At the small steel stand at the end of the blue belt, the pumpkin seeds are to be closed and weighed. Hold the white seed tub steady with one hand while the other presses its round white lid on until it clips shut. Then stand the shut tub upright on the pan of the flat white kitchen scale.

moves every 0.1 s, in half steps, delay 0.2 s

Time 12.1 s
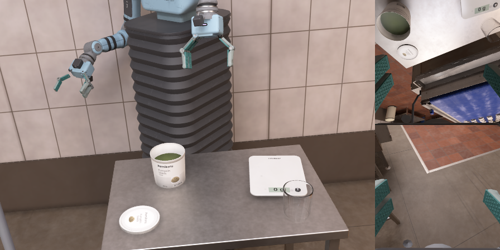C527 R372664652466550421407496537120e428632746 L509612556497592461593489466120e568560599

hold
L499498496500496502500
L493494480497482514500e502516500
L484486455494460534500e495540497
L479478425493436554500e489560495
L474474403497414571500e480582491
L467474389503396589500
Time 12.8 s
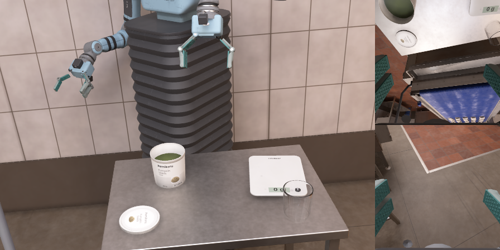C527 R372664652466550421407496537120e428632745 L507609549490590457599505487120e567564599

L458478383513388600500
L447490388524386605500
L427498400534390605500
L407504418544398601500
L393506441547416587500
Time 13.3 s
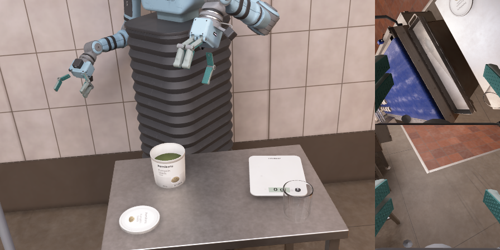C527 R372664652465550421407495537120e429632745 L497605520465577447529563572120e553588593

L385504464546432575500
L391498482540448557500
L415496494529464540500
L445494499517480525500
L475496502507492512500
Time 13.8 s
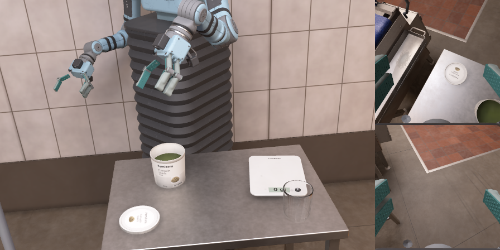C527 R372664652465550421407495538120e429632745 L468606508449569450444517581120e521594586

L496498501
hold
hold
hold
R500502502 L498502501
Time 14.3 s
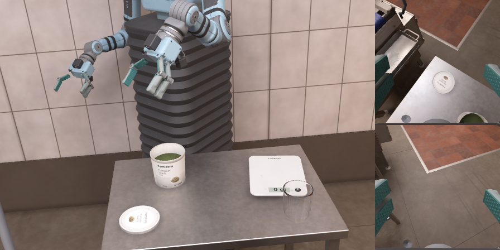C527 R372664652466550421407495537120e429632745 L464606508446568450438508578120e516594586

R500510502e500510500 L498510501e498510500
R500518500e500520500 L500518500e498520500
R500524500e500528500 L502526500e500528500
R500530500e500534500 L500530500e500532500
R500540500e500540500 L500538500e500540500
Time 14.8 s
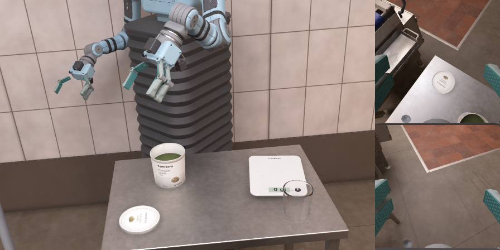C527 R372667652466550421407496537120e429634745 L463609508446568450438508578120e516596586

R500544500e500544498 L500544500e500544500
R500550500e500544498 L500550500e501548502
R500552500e502544499 L500552500e501548502
R500544500e500542500 L500544500e500544500
R500538500e500540502 L500538500e500540500
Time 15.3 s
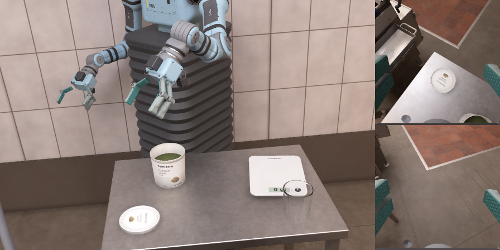C527 R372679652466550421407495537120e429644745 L463621508446568450438508578120e516607586

R500540500e500540500 L500538500e500540500
R500540500e500540500 L500540500e500542500
R500538500e500540502 L500538500e500542500
R500540500e500540502 L500540500e500542500
R500540500e500540502 L500538500e500542500
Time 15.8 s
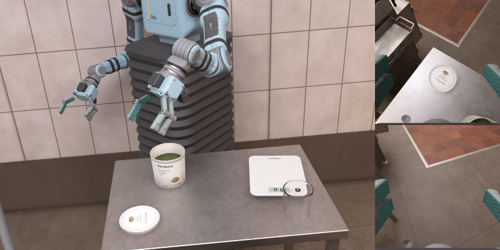C527 R372690652466550421407496537120e429655745 L463632508446568450438508578120e516618586

R500542500e500542500 L500542502e500544500
R500538500e500540502 L500538500e500542500
R500540500e500540500 L502542500e500542500
R500540502e500540500 L502540500e500542500
R500544500e500542500 L500544500e500544500
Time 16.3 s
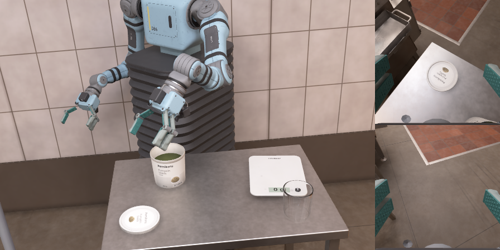C527 R372701652466550421407496537120e429667745 L463643508446568450438508578120e516630586

R500542500e500542500 L500542500e498542500
R500538500e500540500 L500538500e498540500
R500542500e500540500 L500540500e500542500
R500540500e500540500 L500540502e500542500
R500540500e500540500 L500542502e500542500
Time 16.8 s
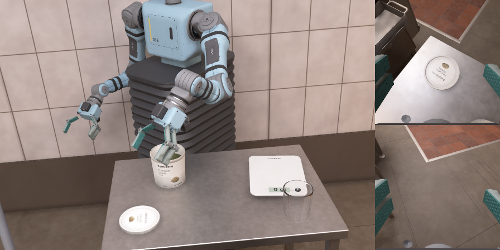C527 R372713652466550421407496537120e429678745 L464654508446568450438508578120e516641586

R500538502e500540502 L500538500e498540500
R500540500e500542502 L500540500e498542500
R500544500e500544500 L500544500e500544500
R500542500e500542500 L500542500e500544500
R500544500e500542500 L500542500e500544500
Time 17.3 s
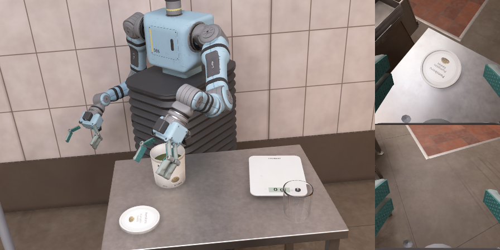C527 R372724652466550421407496537120e429689745 L463666508446568450438508578120e516652586

R500542500e500542500 L500542500e500542500
R500542500e500542500 L500542500e500542500
R502542500e500542500 L500542500e500542500
R502540500e500540500 L500540500e500542500
R500540500e500540500 L500540500e500542500
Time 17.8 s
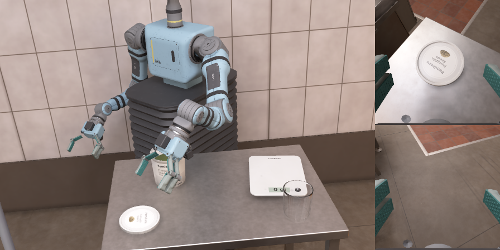C527 R372735652466550421407496537120e429701745 L463677508446568450438508578120e516664586

R500538500e498540501 L500536500e500540500
R500530500e497540503 L500528500e499536498
R500524502e497532503 L501524502e499530498
R500516502e498518501 L500516502e500518500
R500506500e500506500
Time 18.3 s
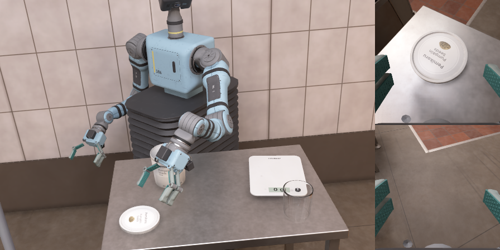C527 R372745652466550421407496537120e429712745 L463687508446568450438508578120e516674586

L500502500
hold
hold
L492512492500500498500
L483524484
L472538473503502497500
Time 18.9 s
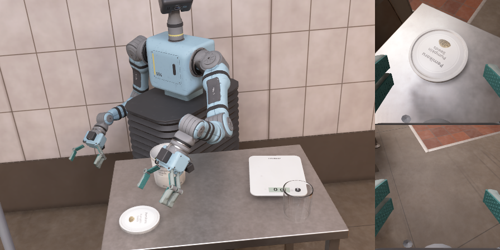C527 R372746652466550421407496537120e428715746 L463688508446568450438508578120e516677586

L463544466503504497500
L462536468
L467524474500500498500
L476514482
L484506490
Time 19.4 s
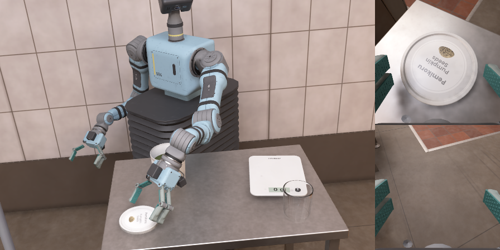C527 R372746652466550421407496537120e428715746 L456697500446570453440507580120e505669584

L493502494
hold
hold
L500500500498500500493
hold
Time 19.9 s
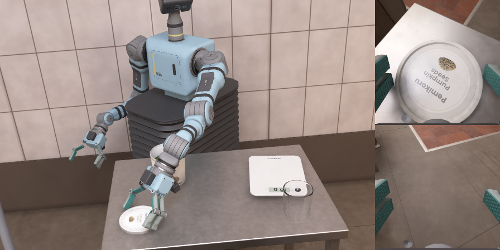C527 R372746652466550421407496537120e428715746 L452699498447571453440507580120e500661582

hold
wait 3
R500498500 L500498500
R500490500e500490500 L500490500e498486500
R500480500e500478500 L500480500e498474500
R500468500e500466498 L500468500e498464500
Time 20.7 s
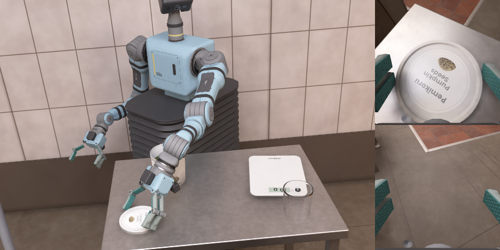C527 R372746652466550421407496537120e428715746 L452699498447570453440508580115e500662582

R500460500e500460500 L500460502e500460500
R500450500e500454502 L500448500e500454500
R502446500e497456503 L500446500e500454500
R500452500e500458502 L500452500e500456500
R500460500e500458500 L501460502e500460500
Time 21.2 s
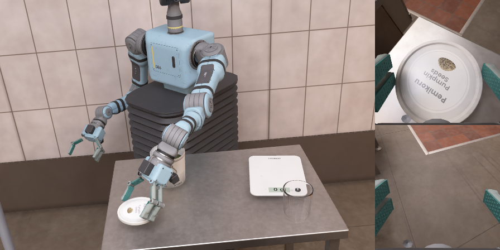C527 R372737652466550421407496537120e428706746 L452689498447570453440508580115e500653582

R500456500e500456500 L500456502e500456500
R500454500e500456502 L500454500e500454500
R500460500e500460500 L500460500e500458500
R500460500e500460500 L500460500e500460500
R500460500e502458500 L500460500e500458500
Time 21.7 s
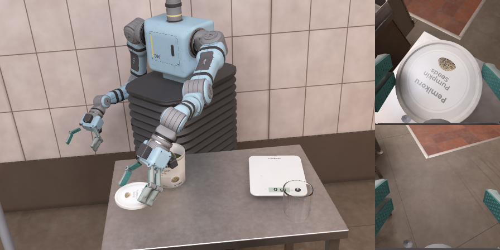C527 R372724652466550421407496537120e428694746 L452677498447570453440508580115e500641582

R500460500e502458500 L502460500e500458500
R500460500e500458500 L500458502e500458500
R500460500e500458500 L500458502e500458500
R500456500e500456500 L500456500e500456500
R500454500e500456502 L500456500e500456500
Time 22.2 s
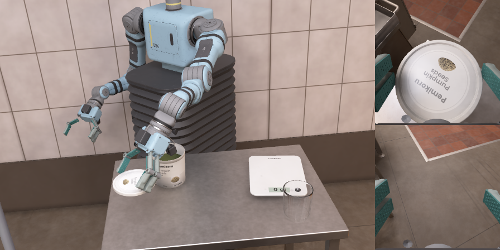C527 R372713652466550421407496537120e428683746 L452666498447570453440508580115e500630582

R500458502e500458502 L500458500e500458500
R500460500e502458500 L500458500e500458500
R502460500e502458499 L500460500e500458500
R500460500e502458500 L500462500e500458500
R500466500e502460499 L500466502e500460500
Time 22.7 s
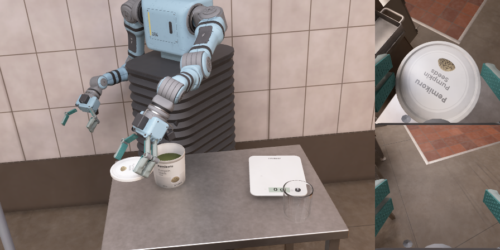C527 R372701652466550421407495537120e428671746 L452654498447570453440508580114e500618582

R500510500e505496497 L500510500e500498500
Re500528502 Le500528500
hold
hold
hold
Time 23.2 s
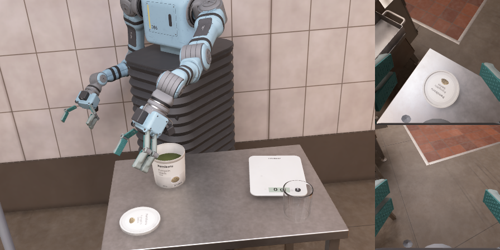C527 R372699652466550420407496537120e429667745 L452652498447570453440508580113e500614583

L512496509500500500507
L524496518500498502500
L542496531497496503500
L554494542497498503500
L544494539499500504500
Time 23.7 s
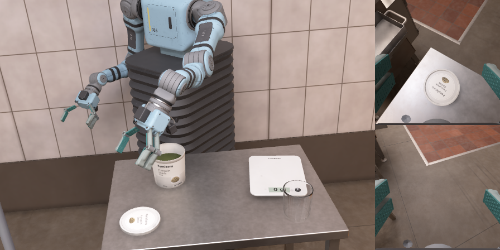C527 R372698652466550421407496537120e428668746 L454650499447570452439508579120e503621583

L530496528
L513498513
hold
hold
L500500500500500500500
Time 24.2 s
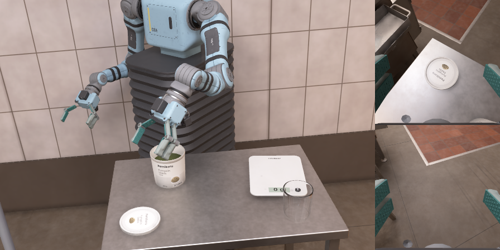C527 R372698652466550420407495537120e428668746 L464649507447568450438509578120e517633587

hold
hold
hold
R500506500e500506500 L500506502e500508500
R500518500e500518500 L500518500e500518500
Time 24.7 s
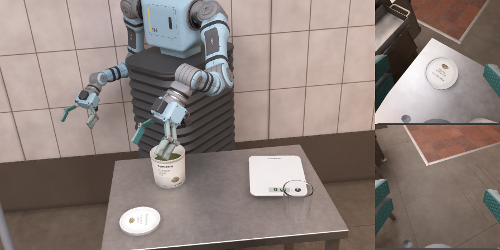C527 R372698652466550421407496537120e428668746 L464649507447568450438508578120e517633587

R500530500e500532500 L500530500e500532500
R500540500e500540500 L500540500e500540500
R500550500e502542499 L500550500e501546502
R500548500e502542499 L500548500e501544502
R500542500e500542500 L500542500e500542500
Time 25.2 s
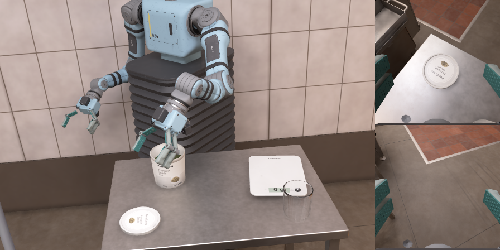C527 R372706652466550421407496537120e428674746 L464657507447568450438508578120e517639587

R500538502e500540502 L500538500e500540500
R500540502e500540502 L501540502e500542500
R500540500e500540500 L500540502e502542500
R500540500e500542500 L500540500e500540500
R500538500e500540500 L500538500e500540500
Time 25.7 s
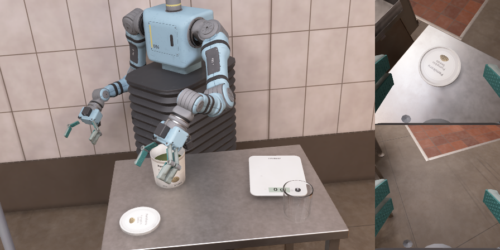C527 R372718652466550421407496537120e429685746 L464669507447568450438508578120e517651588

R500540500e500540500 L500540500e500540500
R500540500e500540500 L500540500e500540500
R500538500e500540500 L500536500e500538500
R500538500e500540500 L500538500e500540500
R500534500e500540502 L500534500e500538498
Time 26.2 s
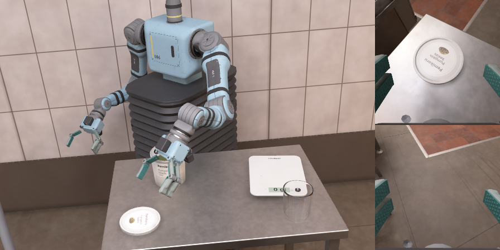C527 R372729652466550421407496537120e429696745 L464680507446568450438508578120e517662588

R500524500e497536503 L500524500e499534498
R500512500e497522503 L502512500
hold
hold
hold
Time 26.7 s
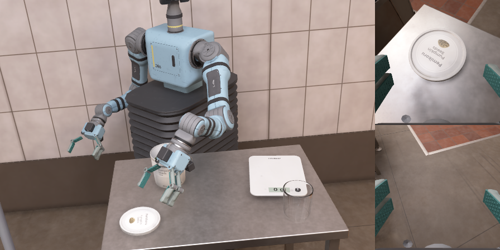C527 R372736652466550421407496537120e428705746 L464687507447568450438508578120e517671587

hold
L493508494
L486516488500498500500
L478530480500496500500
L472542473500496500500
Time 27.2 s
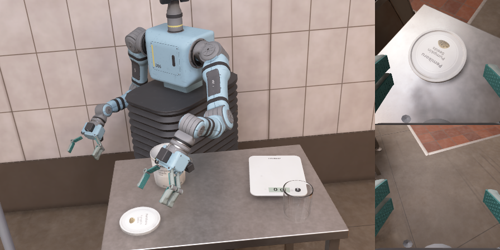C527 R372736652466550421407495537120e428705746 L463688506446568450438508578120e516671587

L468542470500496500500
L470536472500494500500
L473524477
L478514480498498500500
L485506486
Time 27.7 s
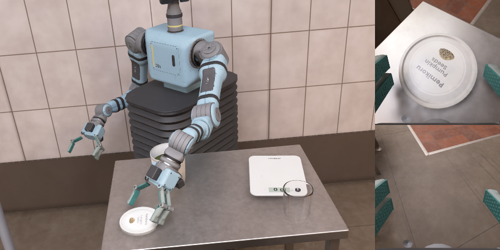C527 R372736652466550421407496537120e428705746 L455698499448568449435507576120e506666586

L490502491
L495500495
L499500498
hold
L500500500500500500492
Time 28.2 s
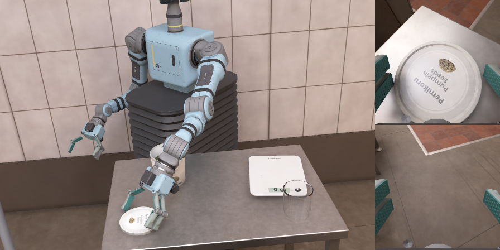C527 R372736652466550421407496537120e428705746 L452699496448568448435508576120e500658584

hold
hold
hold
hold
L500502500500500500494
hold
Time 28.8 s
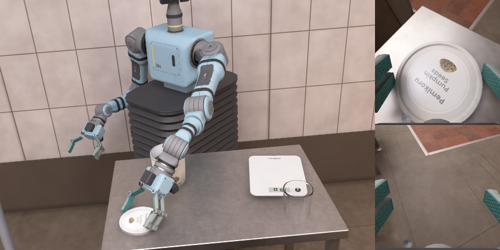C527 R372736652466550421407496537120e428705746 L452699496448568448435508576116e500657584

hold
L500500500
R500494500e500492500 L500494500e500498500
R500482500e500482500 L500484500e500484500
R501470502e502468500 L502470500e500470500
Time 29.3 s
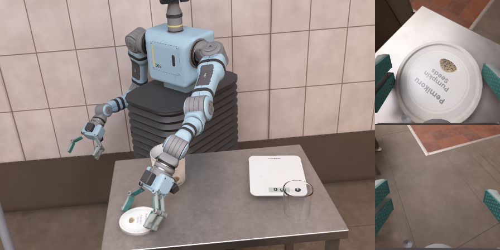C527 R372736652466550421407496537120e428705746 L452699496448568448435508576116e500657584

R501460502e502460500 L502460500e500462500
R500452500e498458501 L500452502e500460500
R500450500e498458501 L500450502e500462500
R500454500e498458501 L500452500e500460500
R500460500e500458500 L500458500e500458500
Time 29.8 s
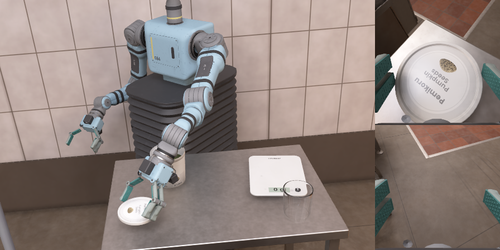C527 R372725652466550421407496537120e428697746 L452689496448568448435508576116e500650584

R500462500e500458498 L500460500e500460500
R500460500e500458500 L500460500e500460500
R500458500e500460500 L500458500e500460500
R500462500e500460500 L500460500e500462500
R500462500e500460500 L500462500e500462500
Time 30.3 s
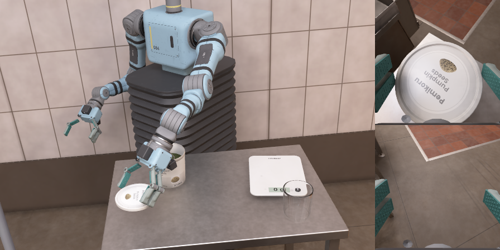C527 R372714652466550421407496537120e428686746 L452677496448568448435508576116e500638584

R500460500e500460500 L500462500e500462500
R500460500e500460500 L500460500e500462500
R500462500e500460500 L500462500e500462500
R500464500e502460500 L500462500e500462500
R500462500e502460500 L500462500e500462500
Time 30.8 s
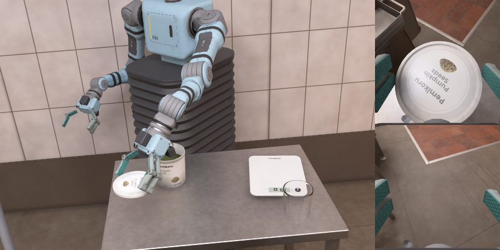C527 R372703652466550421407496537120e428675746 L452666496448568448435508576116e500628584

R500462502e500460500 L500462500e500462500
R500466502e502462500 L500466502e500464500
R500474500e505462497 L500474502e498462501
R500486500e505476497 L500486500e498474500
hold
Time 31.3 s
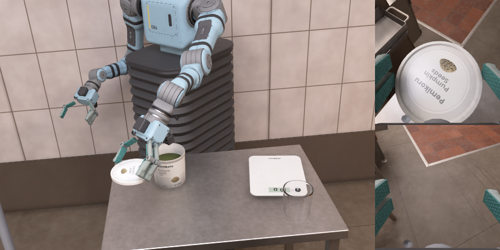C527 R372693652466550421407496537120e428665746 L452657497448568448435508576116e500617584

hold
hold
hold
L508500508500498500500
L516502520498496500500
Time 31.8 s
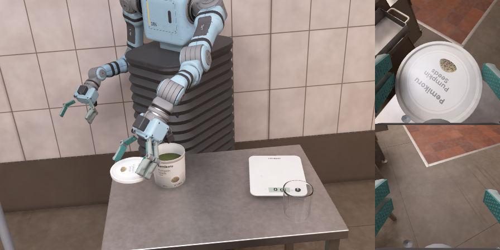C527 R372692652466550421407496537120e428662746 L452656496448568448435508576116e500614584

L529504540497492503500
L543508562497490505500
R502498500 L551512578495488505500
L557516588497488505500
L560516593497486505500
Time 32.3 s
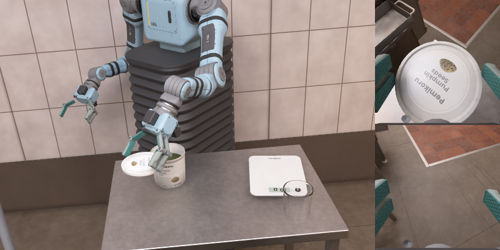C527 R372692652466550421407496537120e428662746 L460657507452566442429509570116e511633591

L560516593497486505500
L559516588497486505500
L558516586497486505500
L554514583497488503500
L545512570497490503500
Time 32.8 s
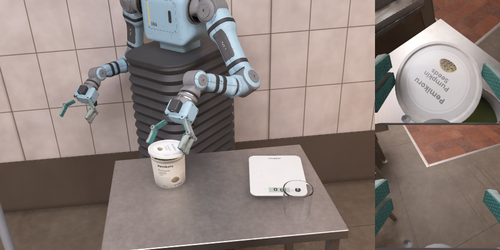C527 R372692652466550420407496537120e428662746 L476661531458560431418509557116e541645606

L532510549500492502500
L520506529
L509502514500498500500
hold
R500500500
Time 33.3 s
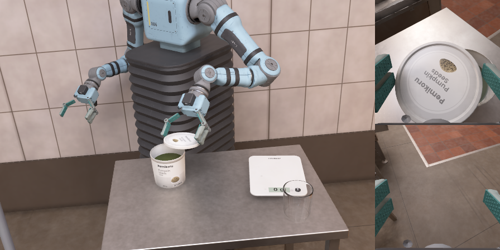C527 R372692652466550420407496537120e428662746 L485663546462557427414509551116e559640615

hold
L498502501
L480510506
L460518513
L449520516
L449522515501500502500
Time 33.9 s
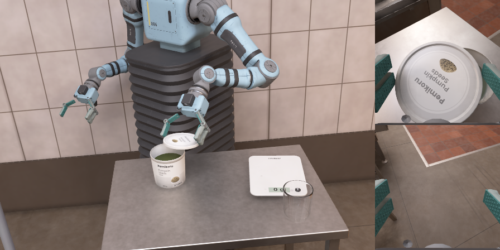C527 R372692652466550421407495537120e428662746 L484664546463557427414509551116e557643617

L468522507
L486520497
L494512490
L493504486
L493502488503500497500
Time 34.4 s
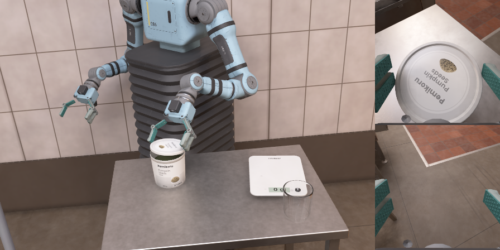C527 R372692652466550421407496537120e428662746 L474670548462557427414508551116e541656624

L494504490508500494500
L495506495512500495500
L497506495512500495500
L497508495510500492500
L499508496510500494500
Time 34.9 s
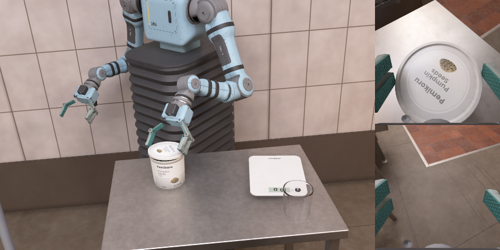C527 R372692652466550421407496537120e428662746 L472672545464562430414508551116e537656621

L499506498507500498500
L499506498
hold
hold
L502496500
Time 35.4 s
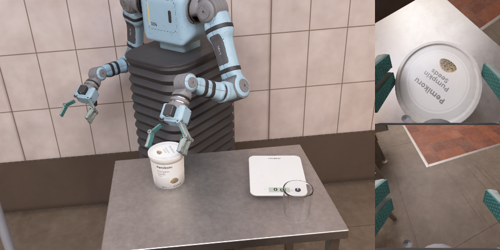C527 R372692652466550420407496537120e428662746 L472672545467568434415509552116e533656618

L508484500501500504500
L534468496492500506500
L558460498484500508500
L560466500484500508500
L547476501488500507500
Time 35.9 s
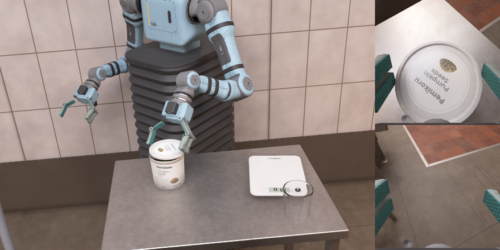C527 R372692652466550421407496537120e428662746 L475669544466566433414508551116e540653617

L525488500493500504500
hold
hold
hold
L480508507
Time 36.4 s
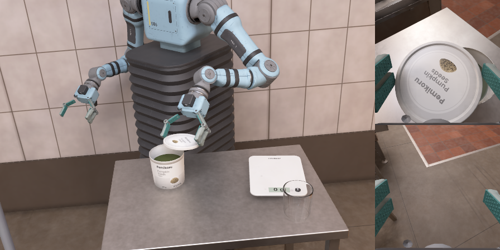C527 R372692652466550421407495537120e428662746 L485664545462557427414508550116e558641615

L459518515
L449520516
L451520515502500500500
L468522507
L486520497
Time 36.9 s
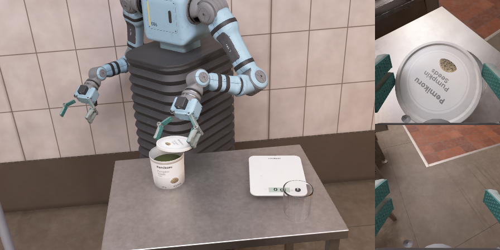C527 R372692652465550421407495537120e428662746 L478667547463557427414508550116e547652620

L494512490
L495504486
L495504488505500497500
L494504492508500494500
L496506493510500492500
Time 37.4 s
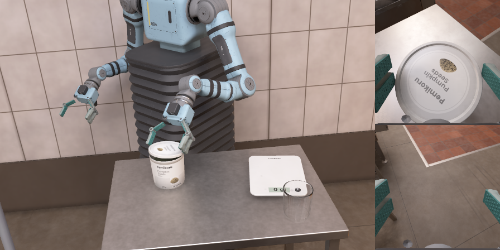C527 R372692652466550421407495537120e428662746 L473671545463558428414507550116e539657623

L495506495512500493500
L497508495512500495500
L499506498510500494500
L500502498
hold
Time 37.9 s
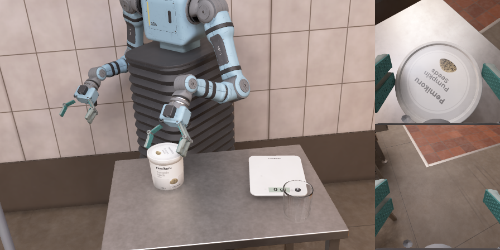C527 R372692652466550421407496537120e428662746 L471673544466567434415507551116e533656618

hold
L500500500500500500510
hold
hold
hold
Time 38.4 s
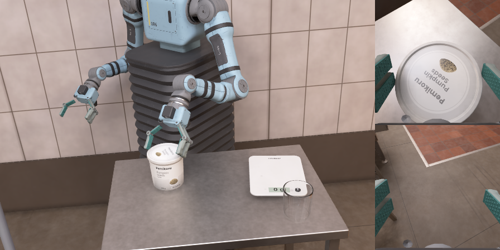C527 R372692652466550421407496537120e428662746 L471673543467569435415508552118e532656617

L501498502
L506498510497500503500
L512500519494500507500
L520514529487500513500
L523530534481500518500
L520554529478502523500
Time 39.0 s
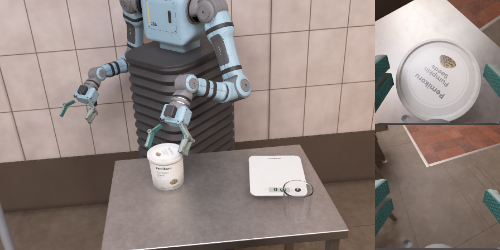C527 R372692652466550421407496537120e428662746 L472673545466566434414507551120e536656619

L514570520478502523500
L509562514481502518500
L505544512487502511500
L502522507494500507500
L501510502
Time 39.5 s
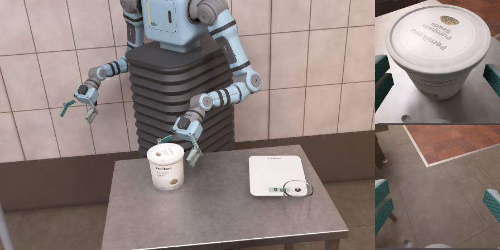C527 R372692652466550421407496537120e428662746 L476686552454546424414501552120e546658637

L502502500500500500500
hold
L499500498
L494500492
L491500486
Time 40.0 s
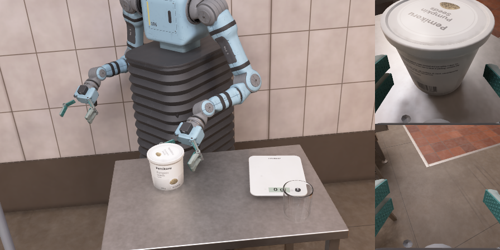C527 R372692652466550421407496537120e428662746 L477689553453542422414500552120e546659640

L484502472
L478502462
L481502469500500498500
L487500478
L492500490
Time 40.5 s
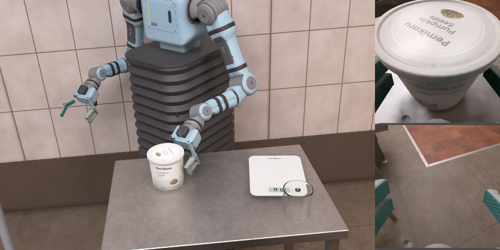C527 R372692652466550421407496537120e428662746 L474690547453542422414500552120e541660635

hold
hold
L500498500500500500478
hold
L500500500
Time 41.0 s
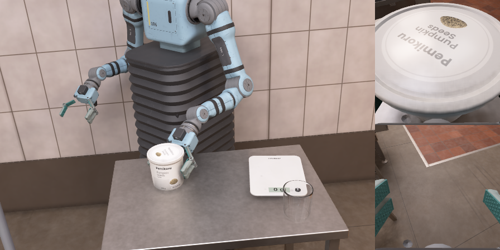C527 R372692652466550421407496537120e428662746 L472690544453543423414501552120e538661633

hold
hold
hold
R500496492500498500460 L500494500500500500495
R502490482498496500460 L498484501
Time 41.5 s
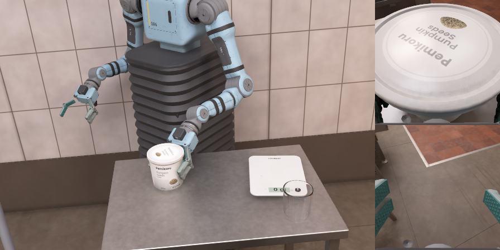C527 R372692652466550421407496537120e428662746 L472690544453543423414501552102e538660633

R504480466498492501460 L484474506500506500500
R508472450498488501500 L466468512500512502500
R513464435496482499500 L439470522500520502500
R518458424495478497500 L416476531500530500500
R522456419495474497500 L401482536500536500500
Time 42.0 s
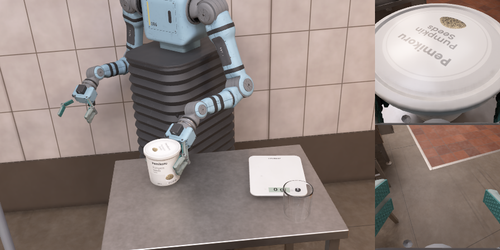C527 R373688645469549418406495532120e427663740 L468685545450543424417500555101e538660633

R526456418495470495460 L396488541501538502500
R532456419498470493460 L393488544501538502500
R534456418498468493460 L390488546500540502500
R534458420500468492460 L395488543501538502500
R534456420502466492460 L395488543502538500500
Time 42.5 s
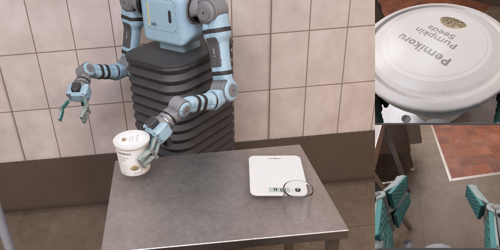C527 R380677623491547412400499510080e423665719 L442681555430543443437501578101e522663632

R531452421506466493460 L393488544502538500500
R528450425508468494460 L395488543501538502500
R525446424509470496460 L402488540500536500500
R522442427508472500500 L417490536500530500500
R519436430510474502500 L442492527500520500500
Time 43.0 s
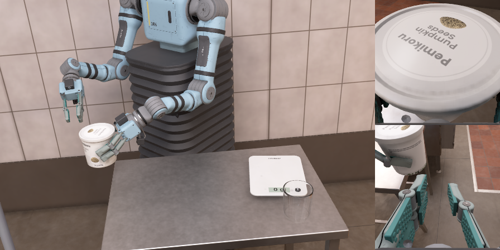C527 R389665602520549415402506481020e415657693 L413678566414542471468500595101e501660628

R516434432511476507500 L465494516502512500500
R516436432512478511500 L486496507502506500500
R518444434511482513500 L497498503
R520470441509488513500
R520496451505492512500
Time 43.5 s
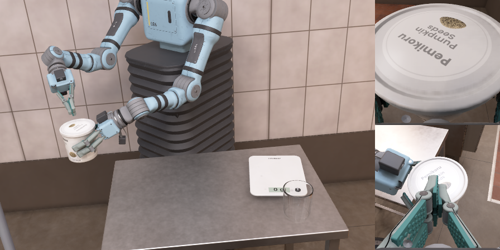C527 R394650582537558427409505458000e407635670 L398676572411542486484500599101e490655624

R515512471502496509500 L500500500
R509514488
R503510497
hold
hold
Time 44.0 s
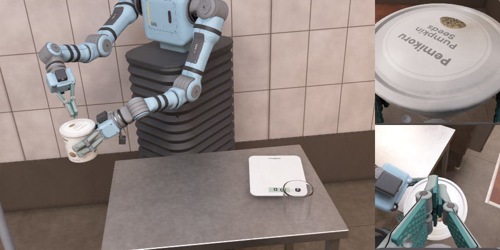C527 R399648571537564433413500451000e407621661 L398676572410542486484499599101e490655624

hold
R500514498 L500500500500500500490
R500526498
R500530498
R499528498 L500500502500500500490
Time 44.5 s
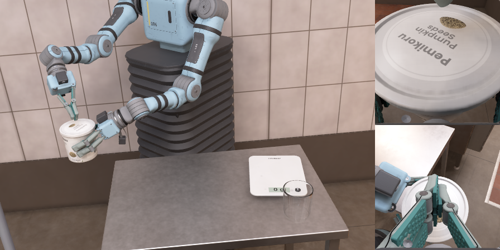C527 R399650571537564433412500452000e407622661 L398676572410542486484499599100e490655624

R498524500 L500498502500500500490
R500516502501500502500
R500518502 L500496500
R500520502
R500522502
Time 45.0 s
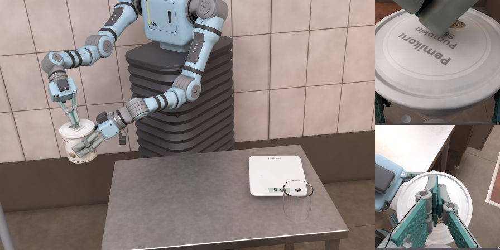C527 R398656571537564433413500452000e407622661 L398677572411543486484499599098e490655624

R501522502
R501520502 L500484500497500503500
hold
hold
R501520502
R501524502
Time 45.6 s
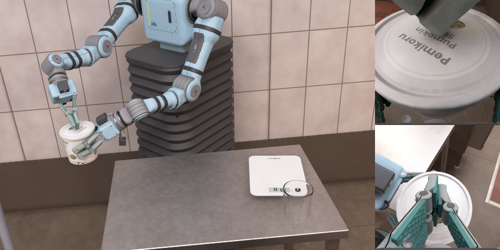C527 R398657570537564433412500452000e407622661 L398678572411544487484499599098e490655624

R502524500
R502526500
L500480500
hold
hold
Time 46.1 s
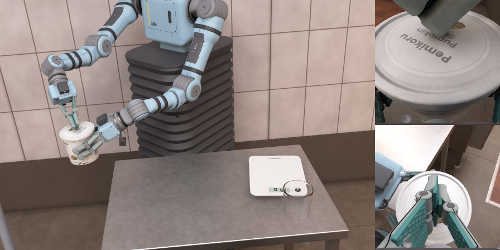C527 R398658570537564433413500451000e407622661 L398679572411544487485498599098e490655624

R503506505
R502488509502500500540 L500478500
R495466519502500500540 L509484498497498503500
R485446536502500500540 L522494495500494500508
R472440555500500500540 L547502491502484499500
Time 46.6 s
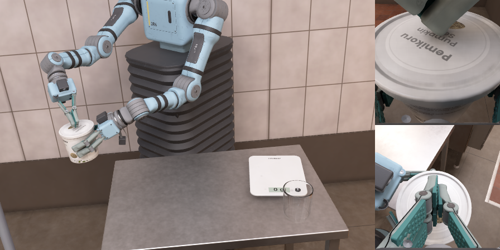C527 R398655571537564433413499451003e407623662 L398677572410542486484500599098e490656625

R464454574500500498540 L573502487500474500500
R457462584500500498540 L594502484500468500506
R458468582500498498540 L606502480500464500500
R466476566500498498538 L612502478500462500500
R477486544 L614504478498460500500
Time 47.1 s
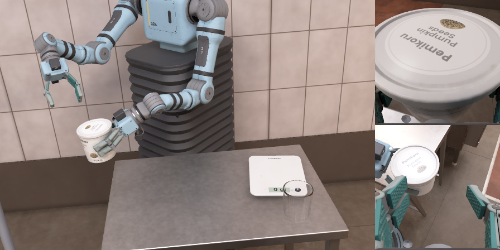C527 R388642589536564432412499453091e403631669 L416676568415542468464499593101e502662631

R491494520502498500500 L612504478498460500500
R499498506 L613504476500460500500
L615502476500458500500
L614502478498458500500
L614502478498458500500
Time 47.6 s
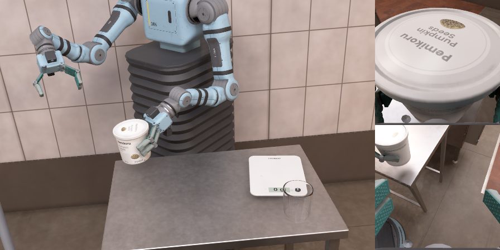C527 R384639597537565433412500452119e397633675 L447676563432542440434499575100e526665639

L616502479499458498500
L617502477499456498500
L617502477498456500500
L616500479498458500500
L616500479499458498500
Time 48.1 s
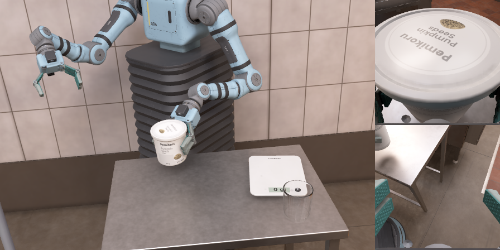C527 R384639597537565433412500452119e397633675 L478676558458543420411498546100e548659641

L616502479497456497500
L616502479499456498500
L618500479499458498500
L622500480499456496500
L622500480499456496500
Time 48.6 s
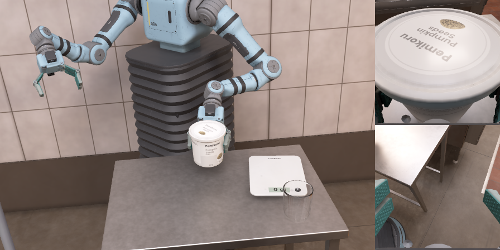C527 R384639597537565433412500452119e397633675 L509676553489542410401498511100e564647636

L620500481499458498500
L618500481499458498500
L618500481500458498500
L611502483501460496500
L600508485501462496500
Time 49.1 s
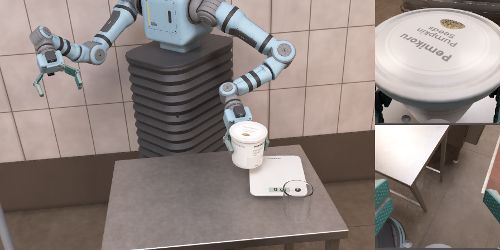C527 R384639597537565433412500452119e397633675 L540676548522542412403498475100e575629626

L575518489500472498500
L545526494500484498500
L521526499500492498500
L508518502
L501510502
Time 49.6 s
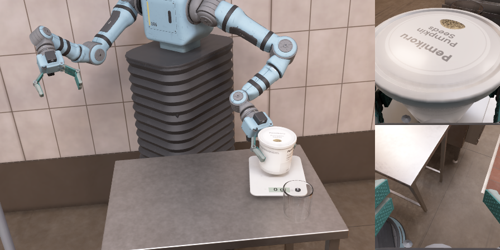C527 R384639597537565433412500452119e397633675 L559681545543542420412500452100e576625622

hold
hold
hold
L502502500
L502506500
L500510502
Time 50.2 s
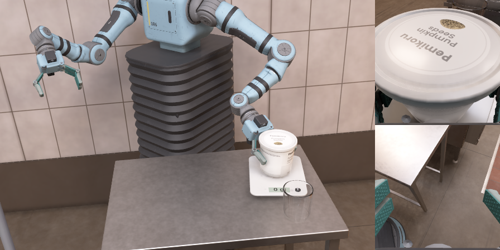C527 R384639597537565433412500452119e397633675 L560683545543542420412500452100e575629624

L500510502
L500510500
L500498498
hold
hold
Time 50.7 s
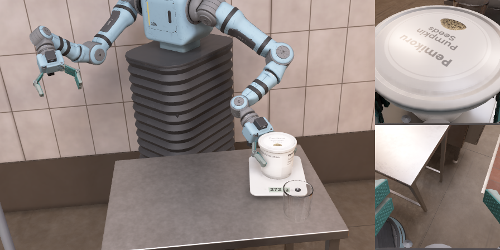C527 R384639597537565433412500452119e397633675 L560685545544542420412500452100e574632626

hold
hold
hold
L500498502500500500520
hold
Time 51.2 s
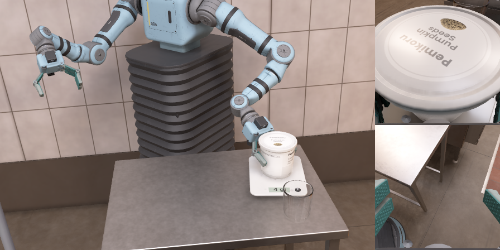C527 R384639597537565433412500452119e397633675 L560684545543542420412500452100e574630625

L500500500
hold
hold
hold
L497500503
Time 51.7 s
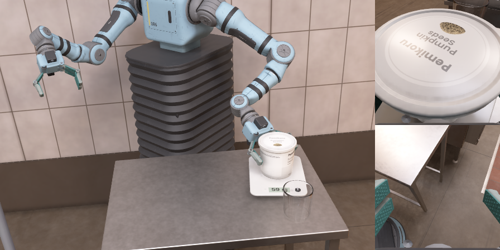C527 R384639597537565433412500452119e397633675 L560684545543542420412500452120e574630625

L493498511
L488496526
L480492542
L470486557502500500500
L466478564507500504500
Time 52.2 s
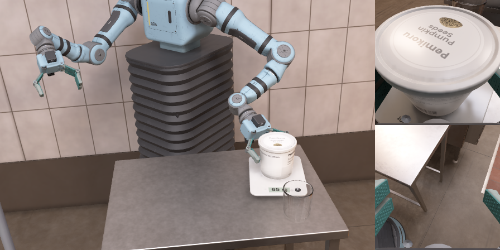C527 R384639597537565433412500452119e397633675 L558684549543542420412500452120e574631626

L465472568511500507500
L465468568513498507500
L470472557513498505500
L479480538510500502500
L489490520506500501500
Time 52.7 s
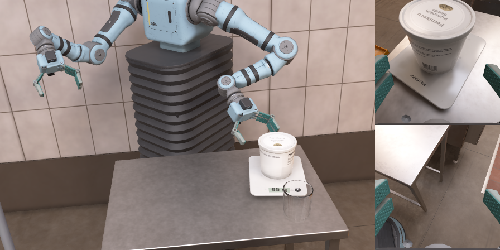C527 R384639597537565433412500452119e397633675 L548677566541551424412499452120e578627629

L498496508
hold
hold
hold
hold
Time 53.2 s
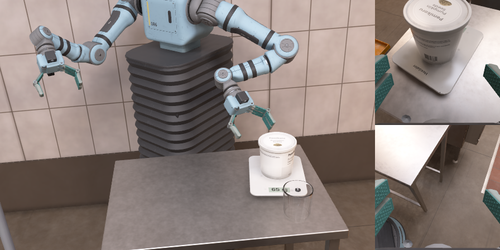C527 R384639597537565433412500452119e397633675 L546675570540554426412500452120e578625627

hold
hold
hold
hold
hold
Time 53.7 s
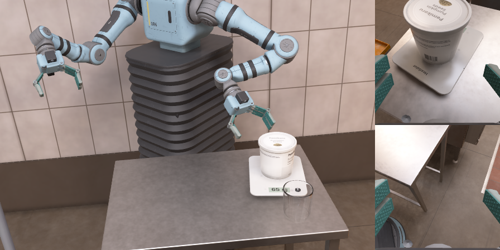C527 R384639597537565433412500452119e397633675 L546675570540554426412500452120e578625627

hold
hold
hold
hold
hold
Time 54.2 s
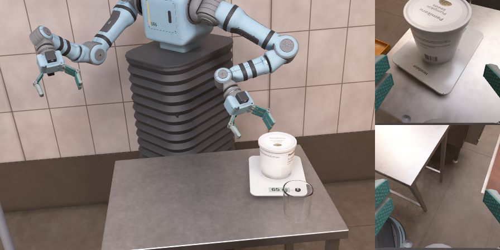C527 R384639597537565433412500452119e397633675 L546675570540554426412500452120e578625627

done
